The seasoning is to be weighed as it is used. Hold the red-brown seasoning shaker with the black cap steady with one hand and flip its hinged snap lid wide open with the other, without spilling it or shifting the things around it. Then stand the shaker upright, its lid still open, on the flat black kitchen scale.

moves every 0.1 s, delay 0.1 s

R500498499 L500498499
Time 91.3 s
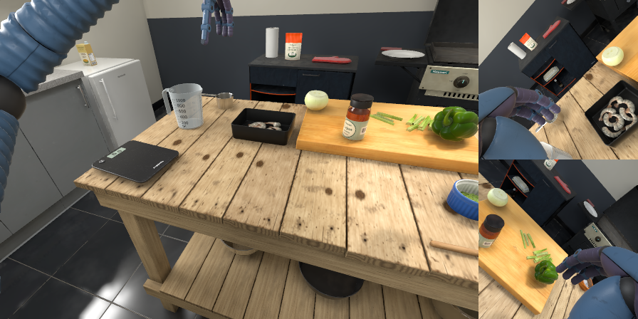C534 R616518352500600500533500594116t515473639i523611642m506611642r489611637e679526247 L486521416500600500467500406116t515527639i523389642m506389642r490388637e381534355

Rt508505502i500504499m500501500
Rt539529504i501518493m500510500r500505499
Rt567567490i502529487m499533495r498520496
Rt562600465i503540475m499541490r495534488
Rt517611446i502525483m498542482r493540480
Rt483580455i501513489m499527482r495526484
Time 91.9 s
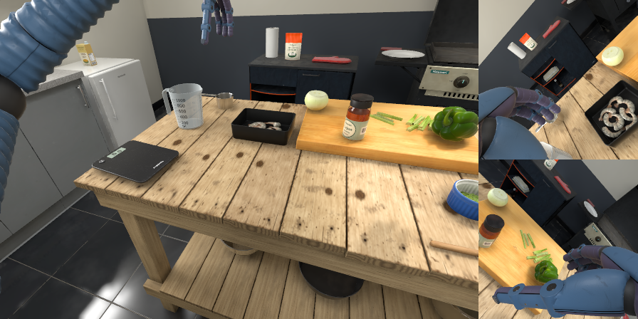C534 R616518352500600500533500594090t584537630i525642628m505643638r487632633e679526248 L486521416500600500467500406116t515527639i523389642m506389642r490388637e381534355

Rt474541477i501508491m499513489r497513489
Rt485512495i500502497m500502497r499505494
Ri499479512m500485510r500497502
Rt501498502i497448516m500454518r502472516
Rt504495503i496434505m500431510r504440517
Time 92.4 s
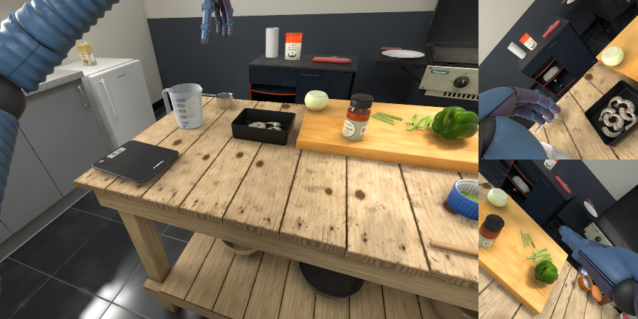C534 R616518352500600500533500594026t567617586i526652619m504664625r482660615e679526248 L486521416500600500467500406116t515527639i523389642m506389642r490388637e381534355

Rt505495503i497449492m500440498r504438505
Rt504496503i499474491m500463489r503454493
Rr501478493
Rr501489496
Rr500494497
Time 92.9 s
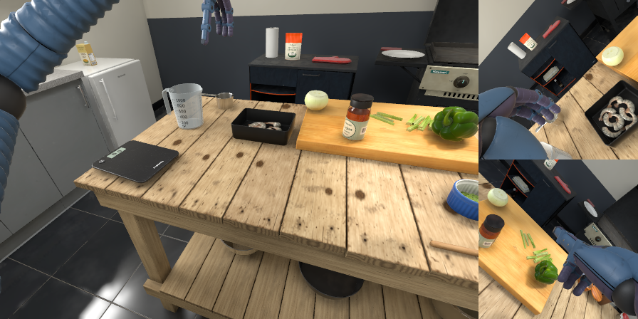C534 R616518352500600500533500594000t573611590i522580621m504585629r487584625e679526248 L486521416500600500467500406116t515527639i523389642m506389642r490388637e381534355

L500499499
L503501501501498499500
L509503505502496497500
L516506510504494494500e505502503
L522510514505493492500e505502503
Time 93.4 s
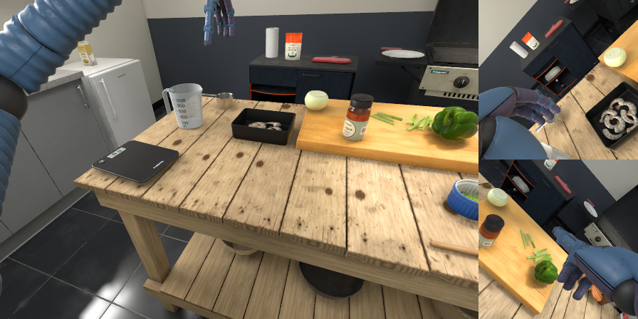C534 R616518352500600500533500594000t573611590i522580621m504584628r487578622e679526248 L487522417502600501470502405116t515527639i523389642m506389642r490388637e382534356

L527512516507491489500e506505504
L532516519508490487500e507507505
L536517520508490485500e511508507
L540517520509491482500e509507506
R499500498 L543522518509492480500e510509506
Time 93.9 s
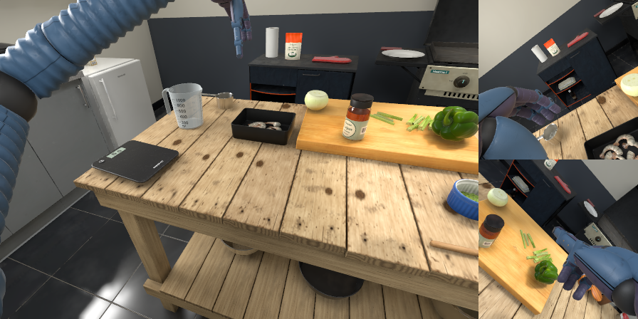C534 R616518352500600500533500594000t573611590i522580621m504584628r487578622e678526247 L504529428521597515488518402116t515527639i523389642m506389642r490388637e385536358

L546521515509494479500e512509507
L547524510507497478500e511513507
L547526506506499477500e511514507
L545525500504501476500e510513506
L543528493501504477500e508512505
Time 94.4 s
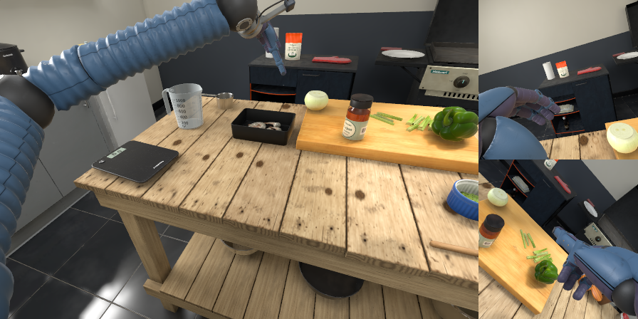C534 R616518352500600500533500594000t573611590i522580621m504584628r487578622e678526247 L530541437553579531507532405116t515527639i523389642m506389642r490388637e389540361

R499497499 L541528488499507478500e509512505
L537529483498508480500e509513505
L533531480496509482500e509514505
L529529477494510484500e507512504
L524526476493510487500e508511504
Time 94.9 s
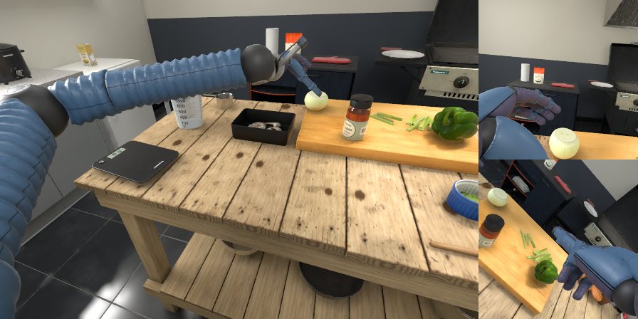C534 R616518352500600500533500594000t573611590i522580621m504584628r487578622e678526247 L553556430581554521507527404116t515527639i523389642m506389642r490388637e393546363

L519523476494510489500e506510503
L515521479494508491500e507509503
L511516482494507494500e505504502
L507512487496505496500e505504502
L503506492498503498500
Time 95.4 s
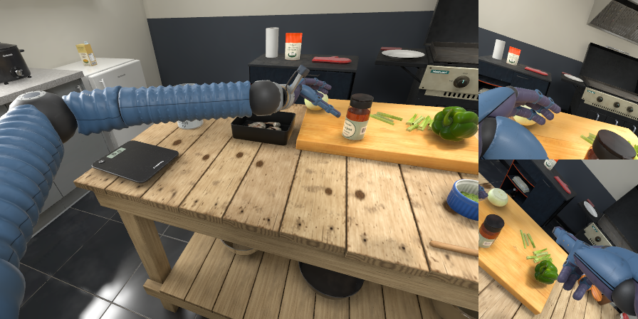C534 R616518352500600500533500594000t573611590i522580621m504584628r487578622e678526247 L564568418592539502495516401116t515527639i523389642m506389642r490388637e395549364

hold
hold
hold
L499498499
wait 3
L498496499
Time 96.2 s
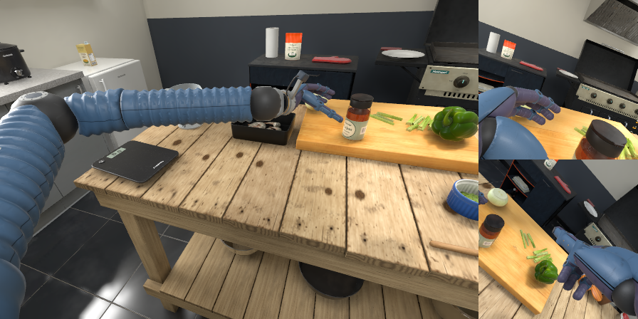C534 R616518352500600500533500594000t573611590i522580621m504584628r487578622e678526247 L565570416593538499493514401116t515527639i523389642m506389642r490388637e395550364

hold
hold
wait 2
R498499500500501501500
R496500502500502502500
R494501504499503504500
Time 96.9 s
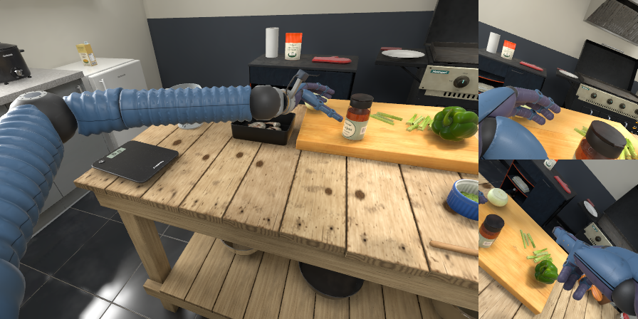C534 R616518352499600500533500594000t573611590i522580621m504584628r487578622e678526248 L565570416593538499493514401116t515527639i523389642m506389642r490388637e395549364

R492502506498505506500e496497508
R490504509498508507500e495496510
R488504511497509509500e494496512
R486506513496511510500e493495514
R484507515496513511500e492494515
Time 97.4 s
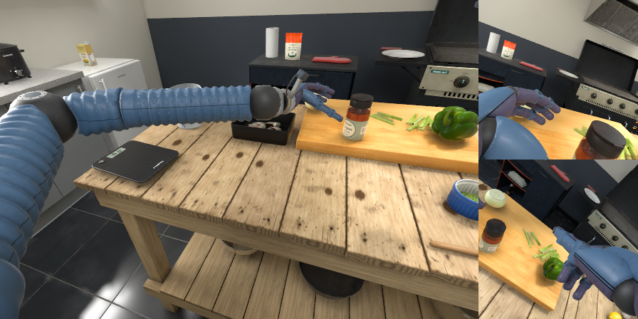C534 R611520356488599497543509590000t573611590i522580621m504584628r487578622e676524251 L565569416593538499493514401116t515527639i523389642m506389642r490388637e395549364

R483507516496515512500e491495517
R482508518495517514500e490496519
R481509520494519514500e489494519
R480509521493521514500e487492521
R480510521492523513500e486491521
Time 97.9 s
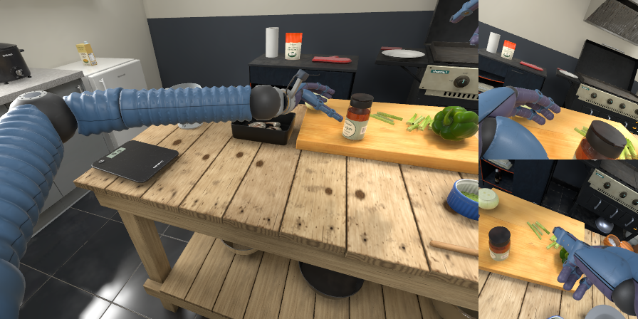C534 R601525365463593494563529572000t573611590i522580621m504584628r487578622e672520259 L565569416593538499493514401116t515527639i523389642m506389642r490388637e395549364

R481510523491525513500e485490521
R482510524491527513500e484491522
R483511524491529512500e483490522
R484511525490530510500e481490523
R486511525490531509500e480489523 L500498498
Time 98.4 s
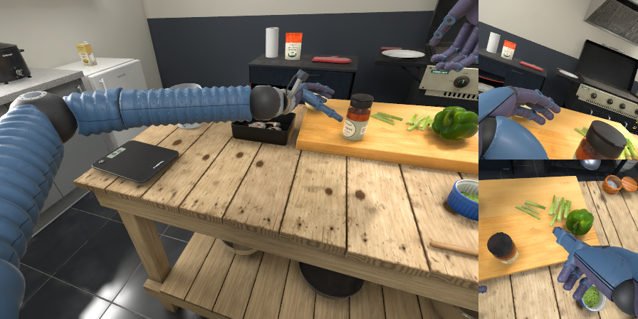C534 R590531378441581503577555531000t573611590i522580621m504584628r487578622e664514269 L565570416593538499493514401116t515527639i523389642m506389642r490388637e395549364

R487512524489532508500e479489523
R489510523489533507500e479490522
R491511522489533506500e479491521
R493511521489534505500e479492520
R495509519489534503500e477489520
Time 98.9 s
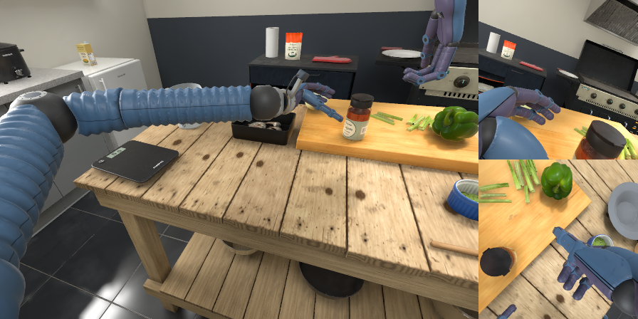C534 R583538393438574524569567472000t573611590i522580621m504584628r487578622e654508279 L565570416593537499493514401116t515527639i523389642m506389642r490388637e395549364

R496508517490533502500e477490520
R497507515490532501500e478492518
R498507513490531501500e478493518
R499505512491530500500e478492517
R500504510491528499500e478493516
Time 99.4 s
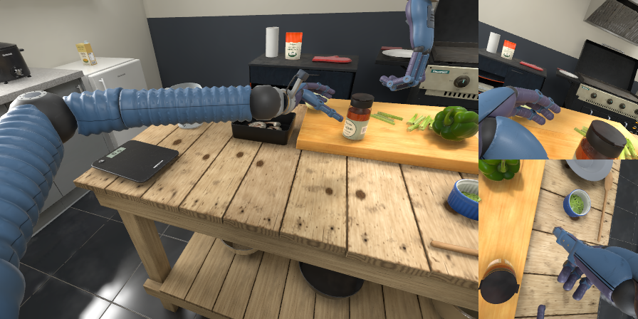C534 R582543403455579542535559427000t573611590i522580621m504584628r487578622e643501287 L565570415593537499493514401116t515527639i523389642m506389642r490388637e396549364

R501503508492526499500e480495515
R500502507493525499500e482497514
R500500505494523499500e483496513
R501500504494520499500e483497512
R501499503495518499500e485498511
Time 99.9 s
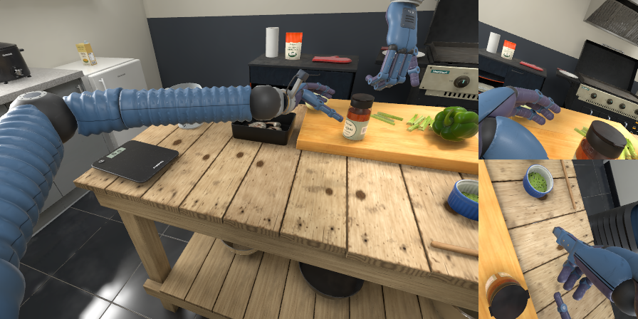C534 R583546409479586546496546411000t573611590i522580621m504584628r487578622e634497292 L565570416593537499493514401116t515527639i523389642m506389642r490388637e396549364

R500499502495516499500
R501497501496513499500
R500499501497510499500
R500498500498508499500e490500507
R501498499499505499500
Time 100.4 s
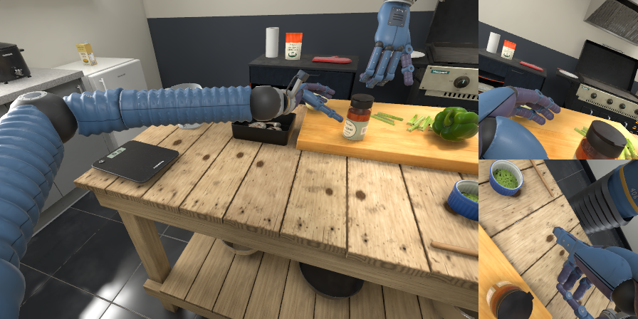C534 R584546410493590542472539412000t573611590i522580621m504584628r487578622e628495295 L565570416593537499493514401116t515527639i523389642m506389642r490388637e396549364

R501497499500502500500
hold
hold
R500499498
hold
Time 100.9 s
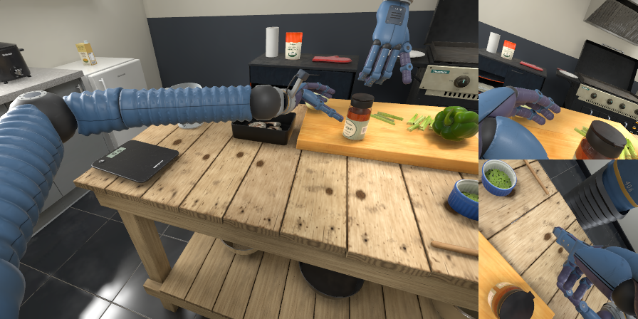C534 R584546411496591542468538413000t573611590i522580621m504584628r487578622e627494295 L565569415593537499493514401116t515527639i523389642m506389642r490388637e396549364

R500499498i499488494m501486493r501487493 L505501498t500497501i500504500m500503500r500503500
R501500498i500492494m501492494r501492493 L515508498t500496502i500505500m500505500r500505500
R501502499t499500500i500493495m500492495r501493495 L524514498i500505500m500505500r500505500e525515509
R502503499i500495497m500494497r500495497 L531517497t500495501i500505500m500505500r500505500e530517510
R501503499t498501500i500494496m500494496r500494497 L533515497t500495501i500505500m500505500r500505500e533517510
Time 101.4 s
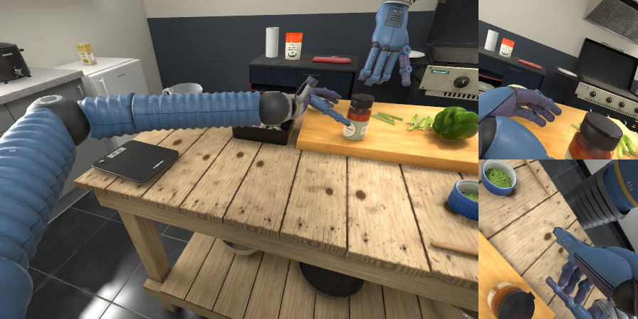C534 R584547411495591542468538413000t572611590i522571614m505574622r488568616e628494295 L572574415593538498493514401114t515523640i523394642m506394642r490393637e401552366

R501503499t495502499i500494496m500494496r500495496 L534514496t500494501i500505500m500505500r500505500e533518509
R500503499i500495497m500495496r500495497 L530511498t500494500i500505500m500505500r500505500e530515507
R500503499t502499500i500499500m500498499r500498499 L524508498i500505500m500505500r500505500e525512505
R501504498 L515505498t499496500i500505500m500505500r500505500e519509504
R501506499 L507501498t499497503i500505500m500505500r500505500e510506502
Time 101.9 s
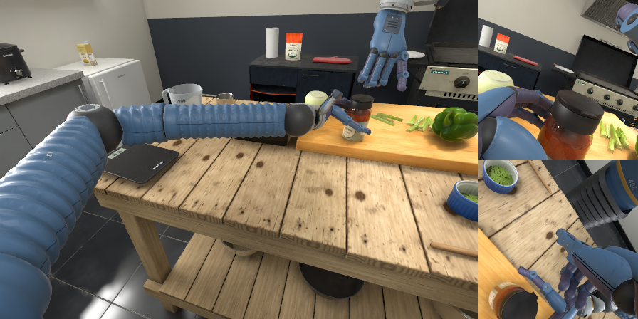C534 R584550411495591542468538413000t570612590i522563610m505566617r488560611e628495295 L587582415593538498493514401096t516514641i523403642m506402642r490402637e415559370

R501506500m500500501 Lt500495500i500505500m500505500r500505500e504503501
R500504500 L500496499t500498500i500505500m500505500r500505500
R500507499 Li500505500m500505500r500505500
R501507499 Lt500498499i500505500m500505500r500505500
R501507499 Li500505500m500505500r500505500
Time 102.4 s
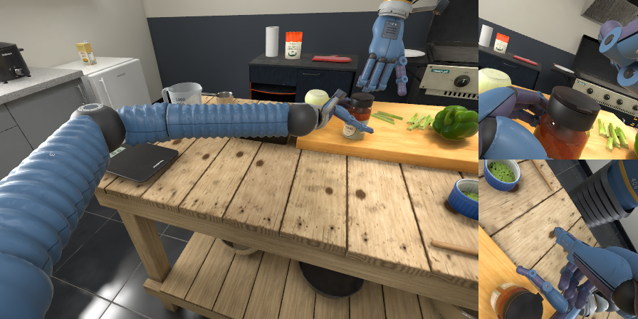C534 R584554411495591542468538413000t572611590i522564611m505566618r488561611e628496296 L588581415593537499493514401085t515511642i523411642m506410642r490410637e417559370

R501506499 L501498499i500505500m500505500r500505500
R501506499 Lt500495499i500505500m500505500r500505500
R501506499 Lt500500499i500505500m500505500r500505500
R500505500 Lt500502500i500505500m500505500r500505500
R500504500 Lt500502500i500505500m500505500r500505500
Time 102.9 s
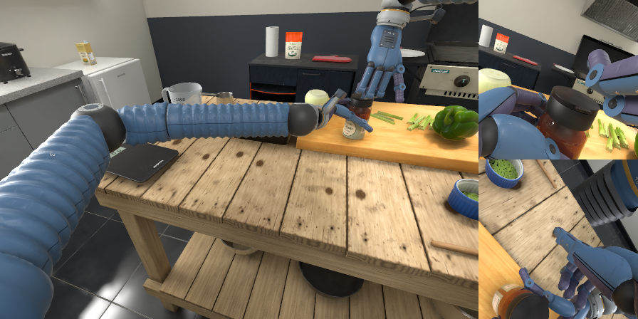C534 R584558412495591542468538413000t572611590i522564611m505566618r488561611e629498296 L588581415593537499493514401074t515507641i523419642m506418642r490417637e417559370

R500504499 Li500505500m500505500r500505500
R501504499 Li500505500m500505500r500499500
R501504499 Li500505500m500501500
R501504499 Lt500498501i500501500r499500500
R500503499 Lt500487504i500505499m500503499r500502500
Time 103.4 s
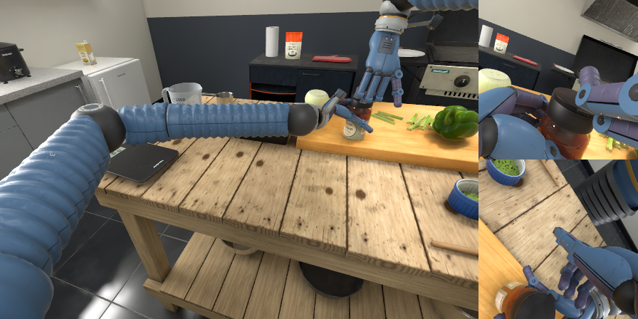C534 R584561412495591542468538413000t572611590i522564611m505566618r488561611e630500297 L588581415593537499493514401072t515510641i523425642m506423642r490419637e417559370

R500503499 Lt501476505i499511497m500507498r500503500
R500502499 L500499499t501470505i499516496m500510497r500504499
R500502499 L500501499i498517496m500511497r500505499
L500502499t500477503i498519495r500506499
L500502499
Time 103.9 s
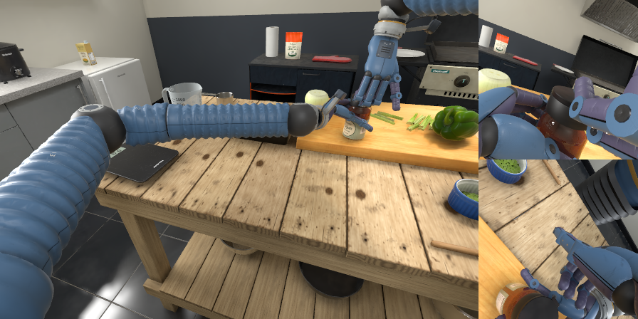C534 R584563412495591542468538413000t572611590i522564611m505566618r488561611e630501297 L588582415593537499493514401063t515501644i523424642m506422642r489420637e417560370

R501499499
L500502499499500500500
hold
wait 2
R500496498 Lt499479503
hold
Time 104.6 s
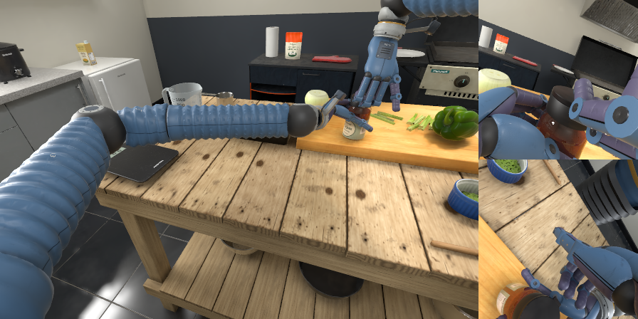C534 R584564413495591542468538413000t572611590i522564611m505566618r488561611e630501297 L588582415593537499493515401063t515501644i523424642m506422642r489420637e417560371

hold
hold
R503510499500503500500
R505519500500505500500e501509505
R506517504500504500500
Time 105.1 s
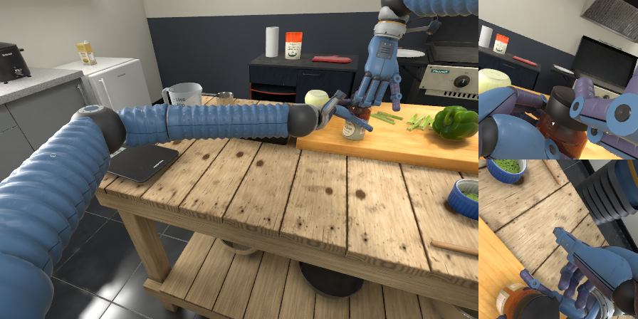C534 R585565412496591542467538414000t572611590i522564611m505566618r488561611e631502297 L588582415593537499493515401061t515499645i523424642m506422642r489420637e417560371

R505504508
R504496508 Lt499482501i498518495
R503490506 L500502499
R503487503
R502485502m500498499r501497499 Lt497482502
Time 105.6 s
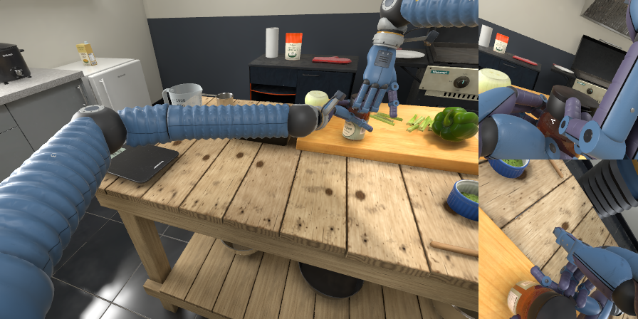C534 R587568416498591542464538415000t572611590i522564611m505567619r488563613e629504299 L588582415593537498493514401062t517500645i523423642m506422643r489420637e417560371

R502483502r501495497
R501483502m500495497 Lt495482502r501505500
R502484502m500492495r499500500
R502482502
R502480504m499488491r500501500 Lt492483502r500505499
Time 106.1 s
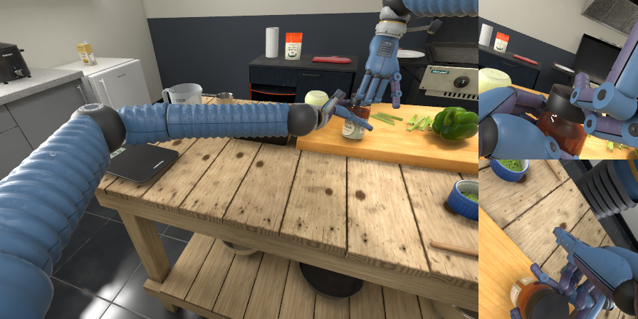C534 R588563417498591542464538415000t572611590i522564611m505573624r489560612e627502300 L588582415593538498493513401063t518500644i523423642m506423642r490422638e417559370

R504478507m499487489
R508484513
R511492521m500502502 Li499517496m500509498
R513497525m500504504
R514501525 Lt499481502
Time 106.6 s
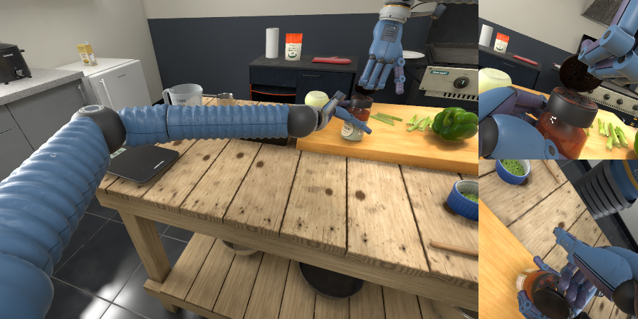C534 R591556424498591542464538415000t572611590i522564611m504561614r489561612e621503305 L588582415593537498493514401063t512503644i523425642m506424642r490422638e417560371

R514506522m500502501
R512512519
R509515514 Lt501480503i498515496m500508498r500504500
R506516509
R504513503
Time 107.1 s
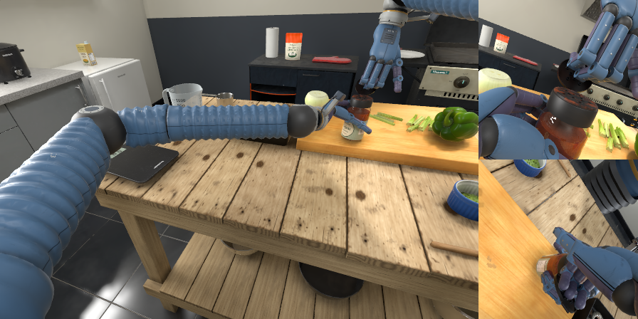C534 R597561436497591541464538415000t572611590i522564611m504565618r489561612e610513315 L588582415593537499493514401065t513504643i523425642m506424642r490422638e417560370

R502508500
R501499497
R500491496 Lt501481503r500505499
R500479492
R499472489e495489498
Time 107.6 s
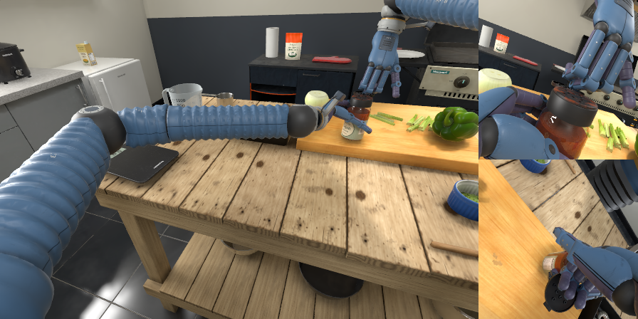C534 R598563437498591542464538415000t572611590i522564611m504565618r489561612e610515315 L588582415593537499493514401065t514504643i523425642m506424642r490422638e417561370

R500479491
R500492496
hold
hold
hold
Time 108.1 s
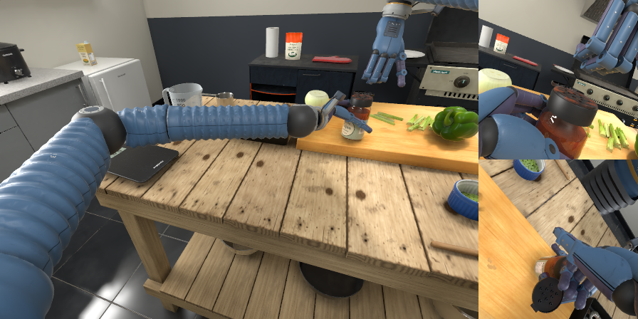C534 R598556434498591542464538415000t572611590i522564611m504565618r489561612e610510313 L588582415593537499493514401065t515504643i523425642m506424642r490422638e417561370

hold
R501498497
R501499497
R501499497
hold
hold
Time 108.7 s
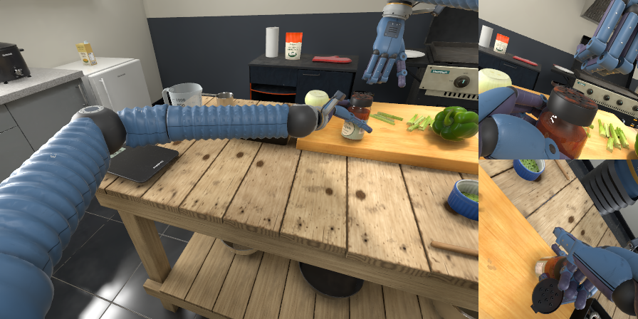C534 R598556434498591542464538415000t572611590i522564611m504565618r489561612e611510313 L588582415593537499493514401065t515504643i523425642m506424642r490422638e417561370

hold
R502484493 L499493498500500499500
R504468487 L496484498501500498500t501481504i498516497m499508499e496499499
R506458479 L488473497503500496500e489496498
R506458472 L479467496503500496500
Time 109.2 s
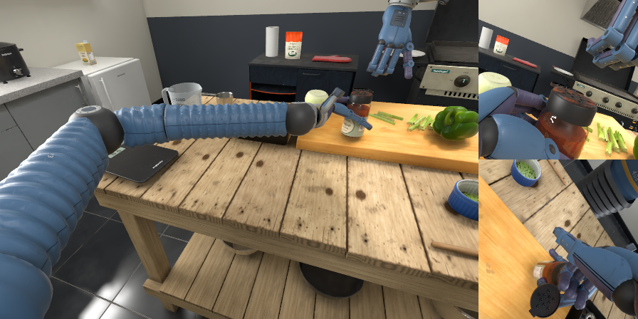C534 R598548431498591542464538415000t572611590i522564611m504565618r489561612e612506310 L587578414594535499493516401063t515503644i522425642m506424643r490422638e416561369

R510464467 L466473496503500497500
R511468465 L456477496503500497500e461500489
R511476465 L449488496e454501485
R509482467 L447494495500499499500e452500482
R508486473 L447497495e453500480
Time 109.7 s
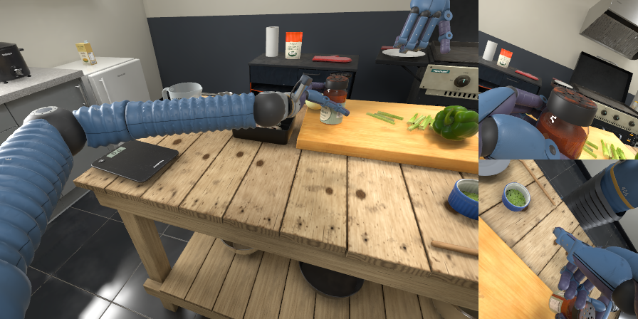C534 R604531414498591542464539415000t572611590i522564611m504565618r489561612e625493296 L565567413595530501495520402062t515502644i522425643m505424643r490423638e397558365

R506490479 L447499494e454501478
R504494489 L447500495500500501500e454501476
R502497496 L446499496500499501500e456499474
L446499495t500482502e455498471
L447498494e459498470
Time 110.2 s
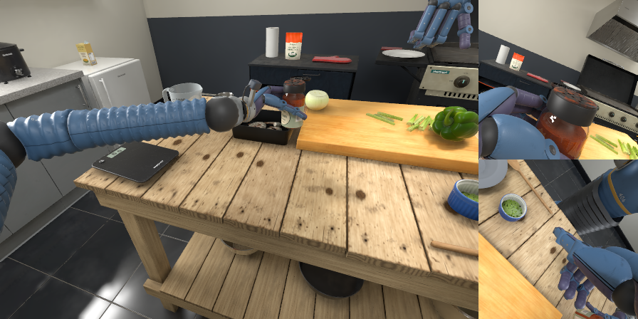C534 R606528408498591542464538415000t572611590i522564611m504565618r489561612e631490289 L536568411595531503497520402062t515502644i522425643m505424643r490423638e371558351

L447499494500500500500e460498468
L447499495500499500500e461498466
R501499498 L447499495e462497464
L447499495e464497463
L447500494e465496461
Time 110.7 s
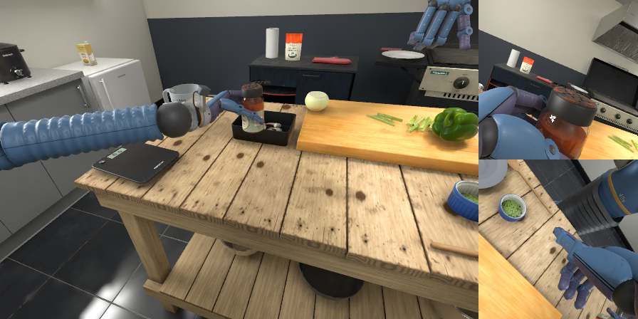C534 R606529408498591542464538415000t572611590i522564611m504565618r489561612e632490289 L508568408595530505498520402063t515503644i522425643m505424643r490423638e349557332

L446499495500499500500
L446496495
L448500494
L458499495
L467498496
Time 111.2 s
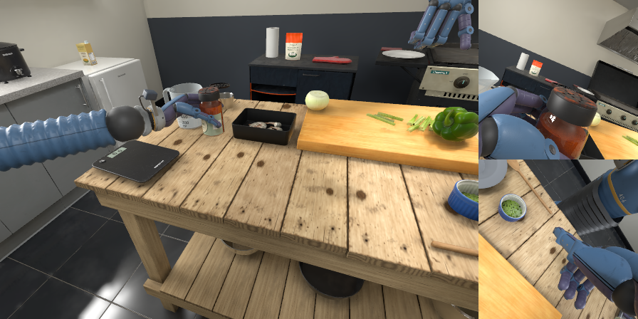C534 R606528408498591542464538415000t572611590i522564611m504565618r489561612e632490289 L480569406595530506499520402063t515503644i522425643m505424643r490423638e332555309

L472498497500499501500
L474498497
L478499496
L480498497
L482499497
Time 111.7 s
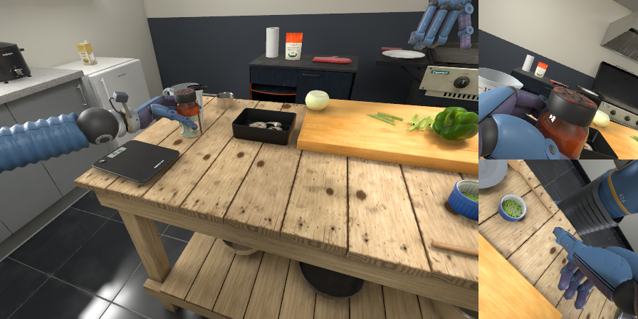C534 R606528408498591542464538415000t572611590i522564611m504565618r489561612e632490289 L465569404595530507500520402063t515503644i522425643m505424643r490423638e325556296

L482498497
L483498497
L479498497
L473498496500499500500
L469498495
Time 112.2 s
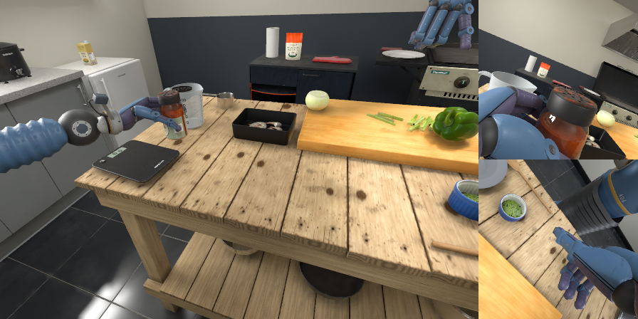C534 R606529408498591542464538415000t572611590i522564611m504565618r489561612e632490289 L453569404595531507500520402063t515503644i522425643m505424643r490423638e322559288

L465500494i500515497m500506498r499503500
L457503494e493525471
L454509495e495532471
L459515495501499500500
L470518496
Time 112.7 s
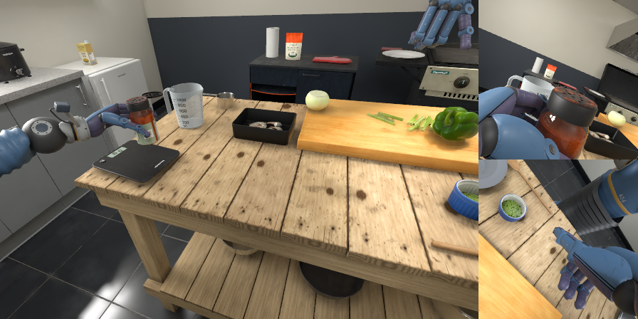C534 R606528408498591542464538415000t572611590i522564611m504565618r489561612e632490289 L432573402595530508502520402063t514503644i523425643m506424643r489422638e318571272

L480519497
L489513498
L496506498
hold
hold
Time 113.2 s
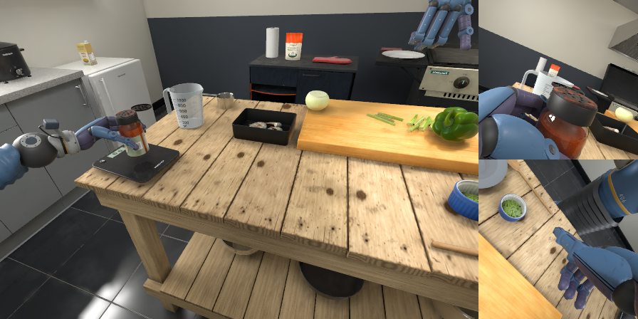C534 R607529408498591542464538415000t572611590i522564611m504565618r489561612e632491289 L424581401595530509502520402063t514503644i523425643m506424643r489422638e318579265

hold
L500497499
hold
L501497498
hold
hold
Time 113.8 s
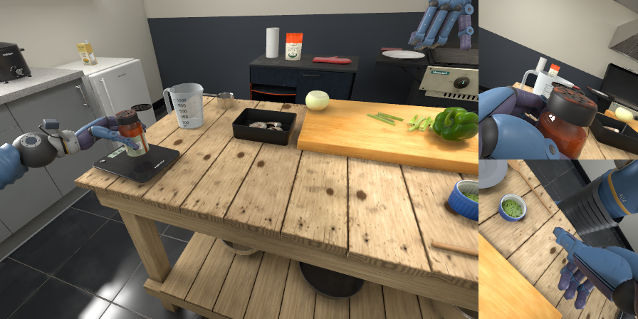C534 R607529408498591542464538415000t572611590i522564611m504565618r489561612e632490289 L424581401595530508502520402063t514503644i523425643m506424643r489422638e318579265

hold
L501502499500500501500
L501507499
L501510498500500501500
L500511498
L501509498501500501500
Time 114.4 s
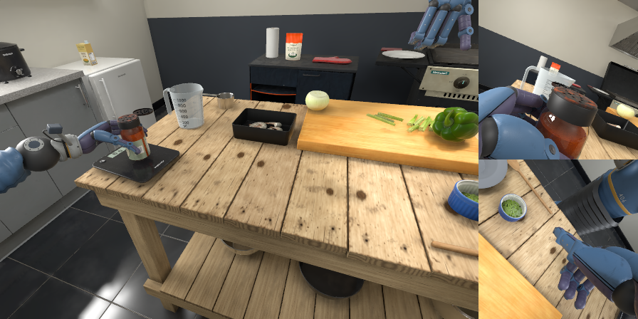C534 R607529408498591542464538415000t572611590i522564611m504565618r489561612e632490289 L424585401595531508502520402063t514503644i523425643m506424643r489422638e318580265

L501505499
L501501499500500501500
hold
hold
hold
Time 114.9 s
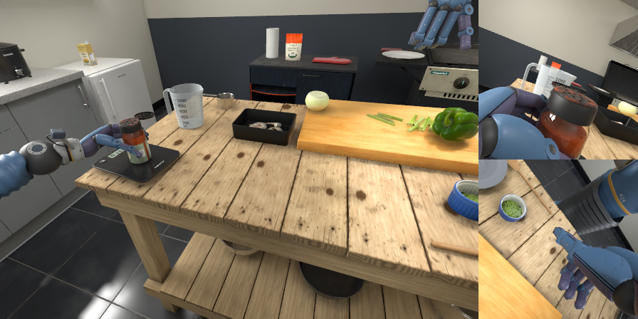C534 R607529408498591542464538415000t572611590i522564611m504565618r489561612e632491290 L424588401594532509502521402063t515502644i524425643m506424643r489422639e318581266

Lt500491502i499508499m500504500r501502500
Lt499500500i500500501m500501500r500500501
L501500498t500501502i500499500m500499500r500499500
Lt500497502
Lt500499499i500500499m500499499r500499499
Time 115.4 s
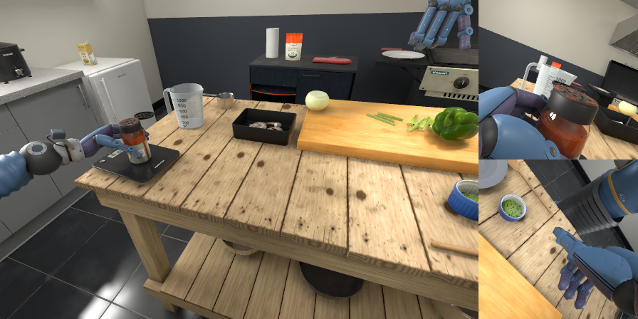C534 R606529408498591542464538415000t572611590i522564611m504565618r489561612e632491290 L424588401594532509502521402065t515503645i524423643m506423643r489421639e318581265

Lt500503497i500499500m500498500r500498500
Lt499507498i500495500m500495500r500495500
Lt500515498i499488500m500489500r500489499
Lt500514498i499484499m500486499r500486499
Lt500511498i499487499m500488499r501489499
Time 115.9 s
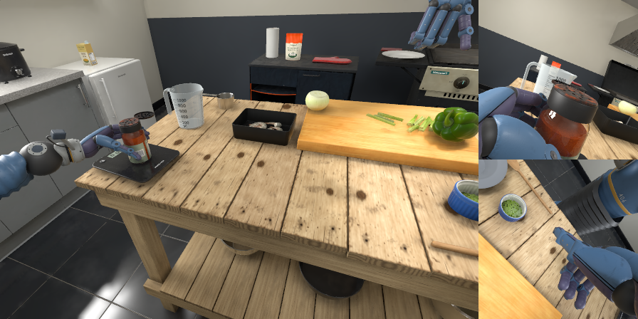C534 R607529408498591542464538415000t572611590i522564611m504565618r489561612e632490290 L424588401594532509502521402084t515513643i523414643m506414643r489412638e318581265

hold
Lt500500499i500498500
L495496498t500501500i500498500m500497500r500497500
L486493497t500504498i500495500m500494500r500494500
L476489496t500508497i500492500m500491500r500491500
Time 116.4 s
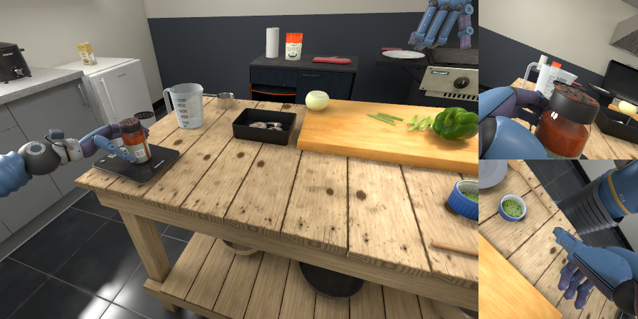C534 R607529408498591542464538415000t572611590i522564611m504565618r489561612e632490289 L423588401594532508502520402101t515520641i523404642m506404642r490403638e318581265

L467485496i500490500m500490500r500490500
L461480496i500489500m500490500r500490500
L457476495
L458473495e501510489
L460471496
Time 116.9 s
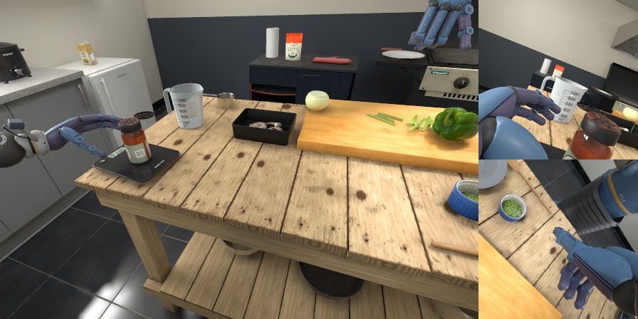C534 R607529408498591542464538415000t572611590i522564611m504565618r489561612e632491290 L403579399594532509502520402116t515527638i523389642m506390642r490389638e318585257

L466472497
L473476496
L482483497
L492491498
hold
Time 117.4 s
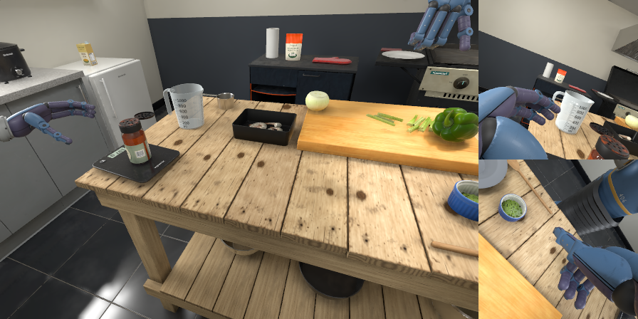C534 R607529408498591542464538415000t572611590i522564611m504565618r489561612e632491290 L388568398594532509502521402116t515527638i523389642m506389642r490389638e318587253

hold
hold
hold
hold
L502498498
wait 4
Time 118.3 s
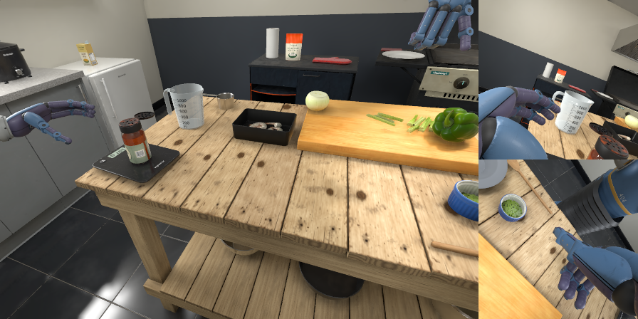C534 R607529408498591542464538415000t572611590i522564611m504565618r489561612e633491290 L389568398594532509502521402116t515527638i523389642m506389642r490389638e318587253

hold
hold
hold
hold
hold
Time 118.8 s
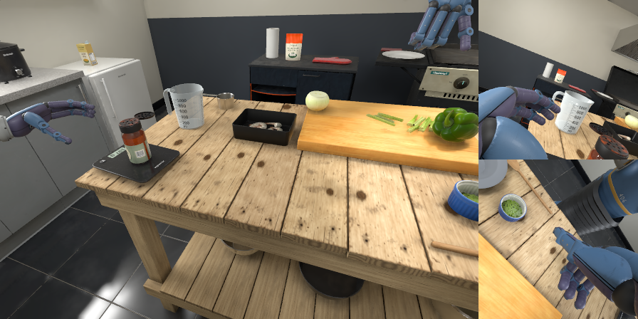C534 R607529408498591542464538415000t572611590i522564611m504565618r489561612e633491290 L389568398594532509502521402116t515527638i523389642m506389642r490389638e318587253

hold
hold
hold
hold
hold
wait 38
done
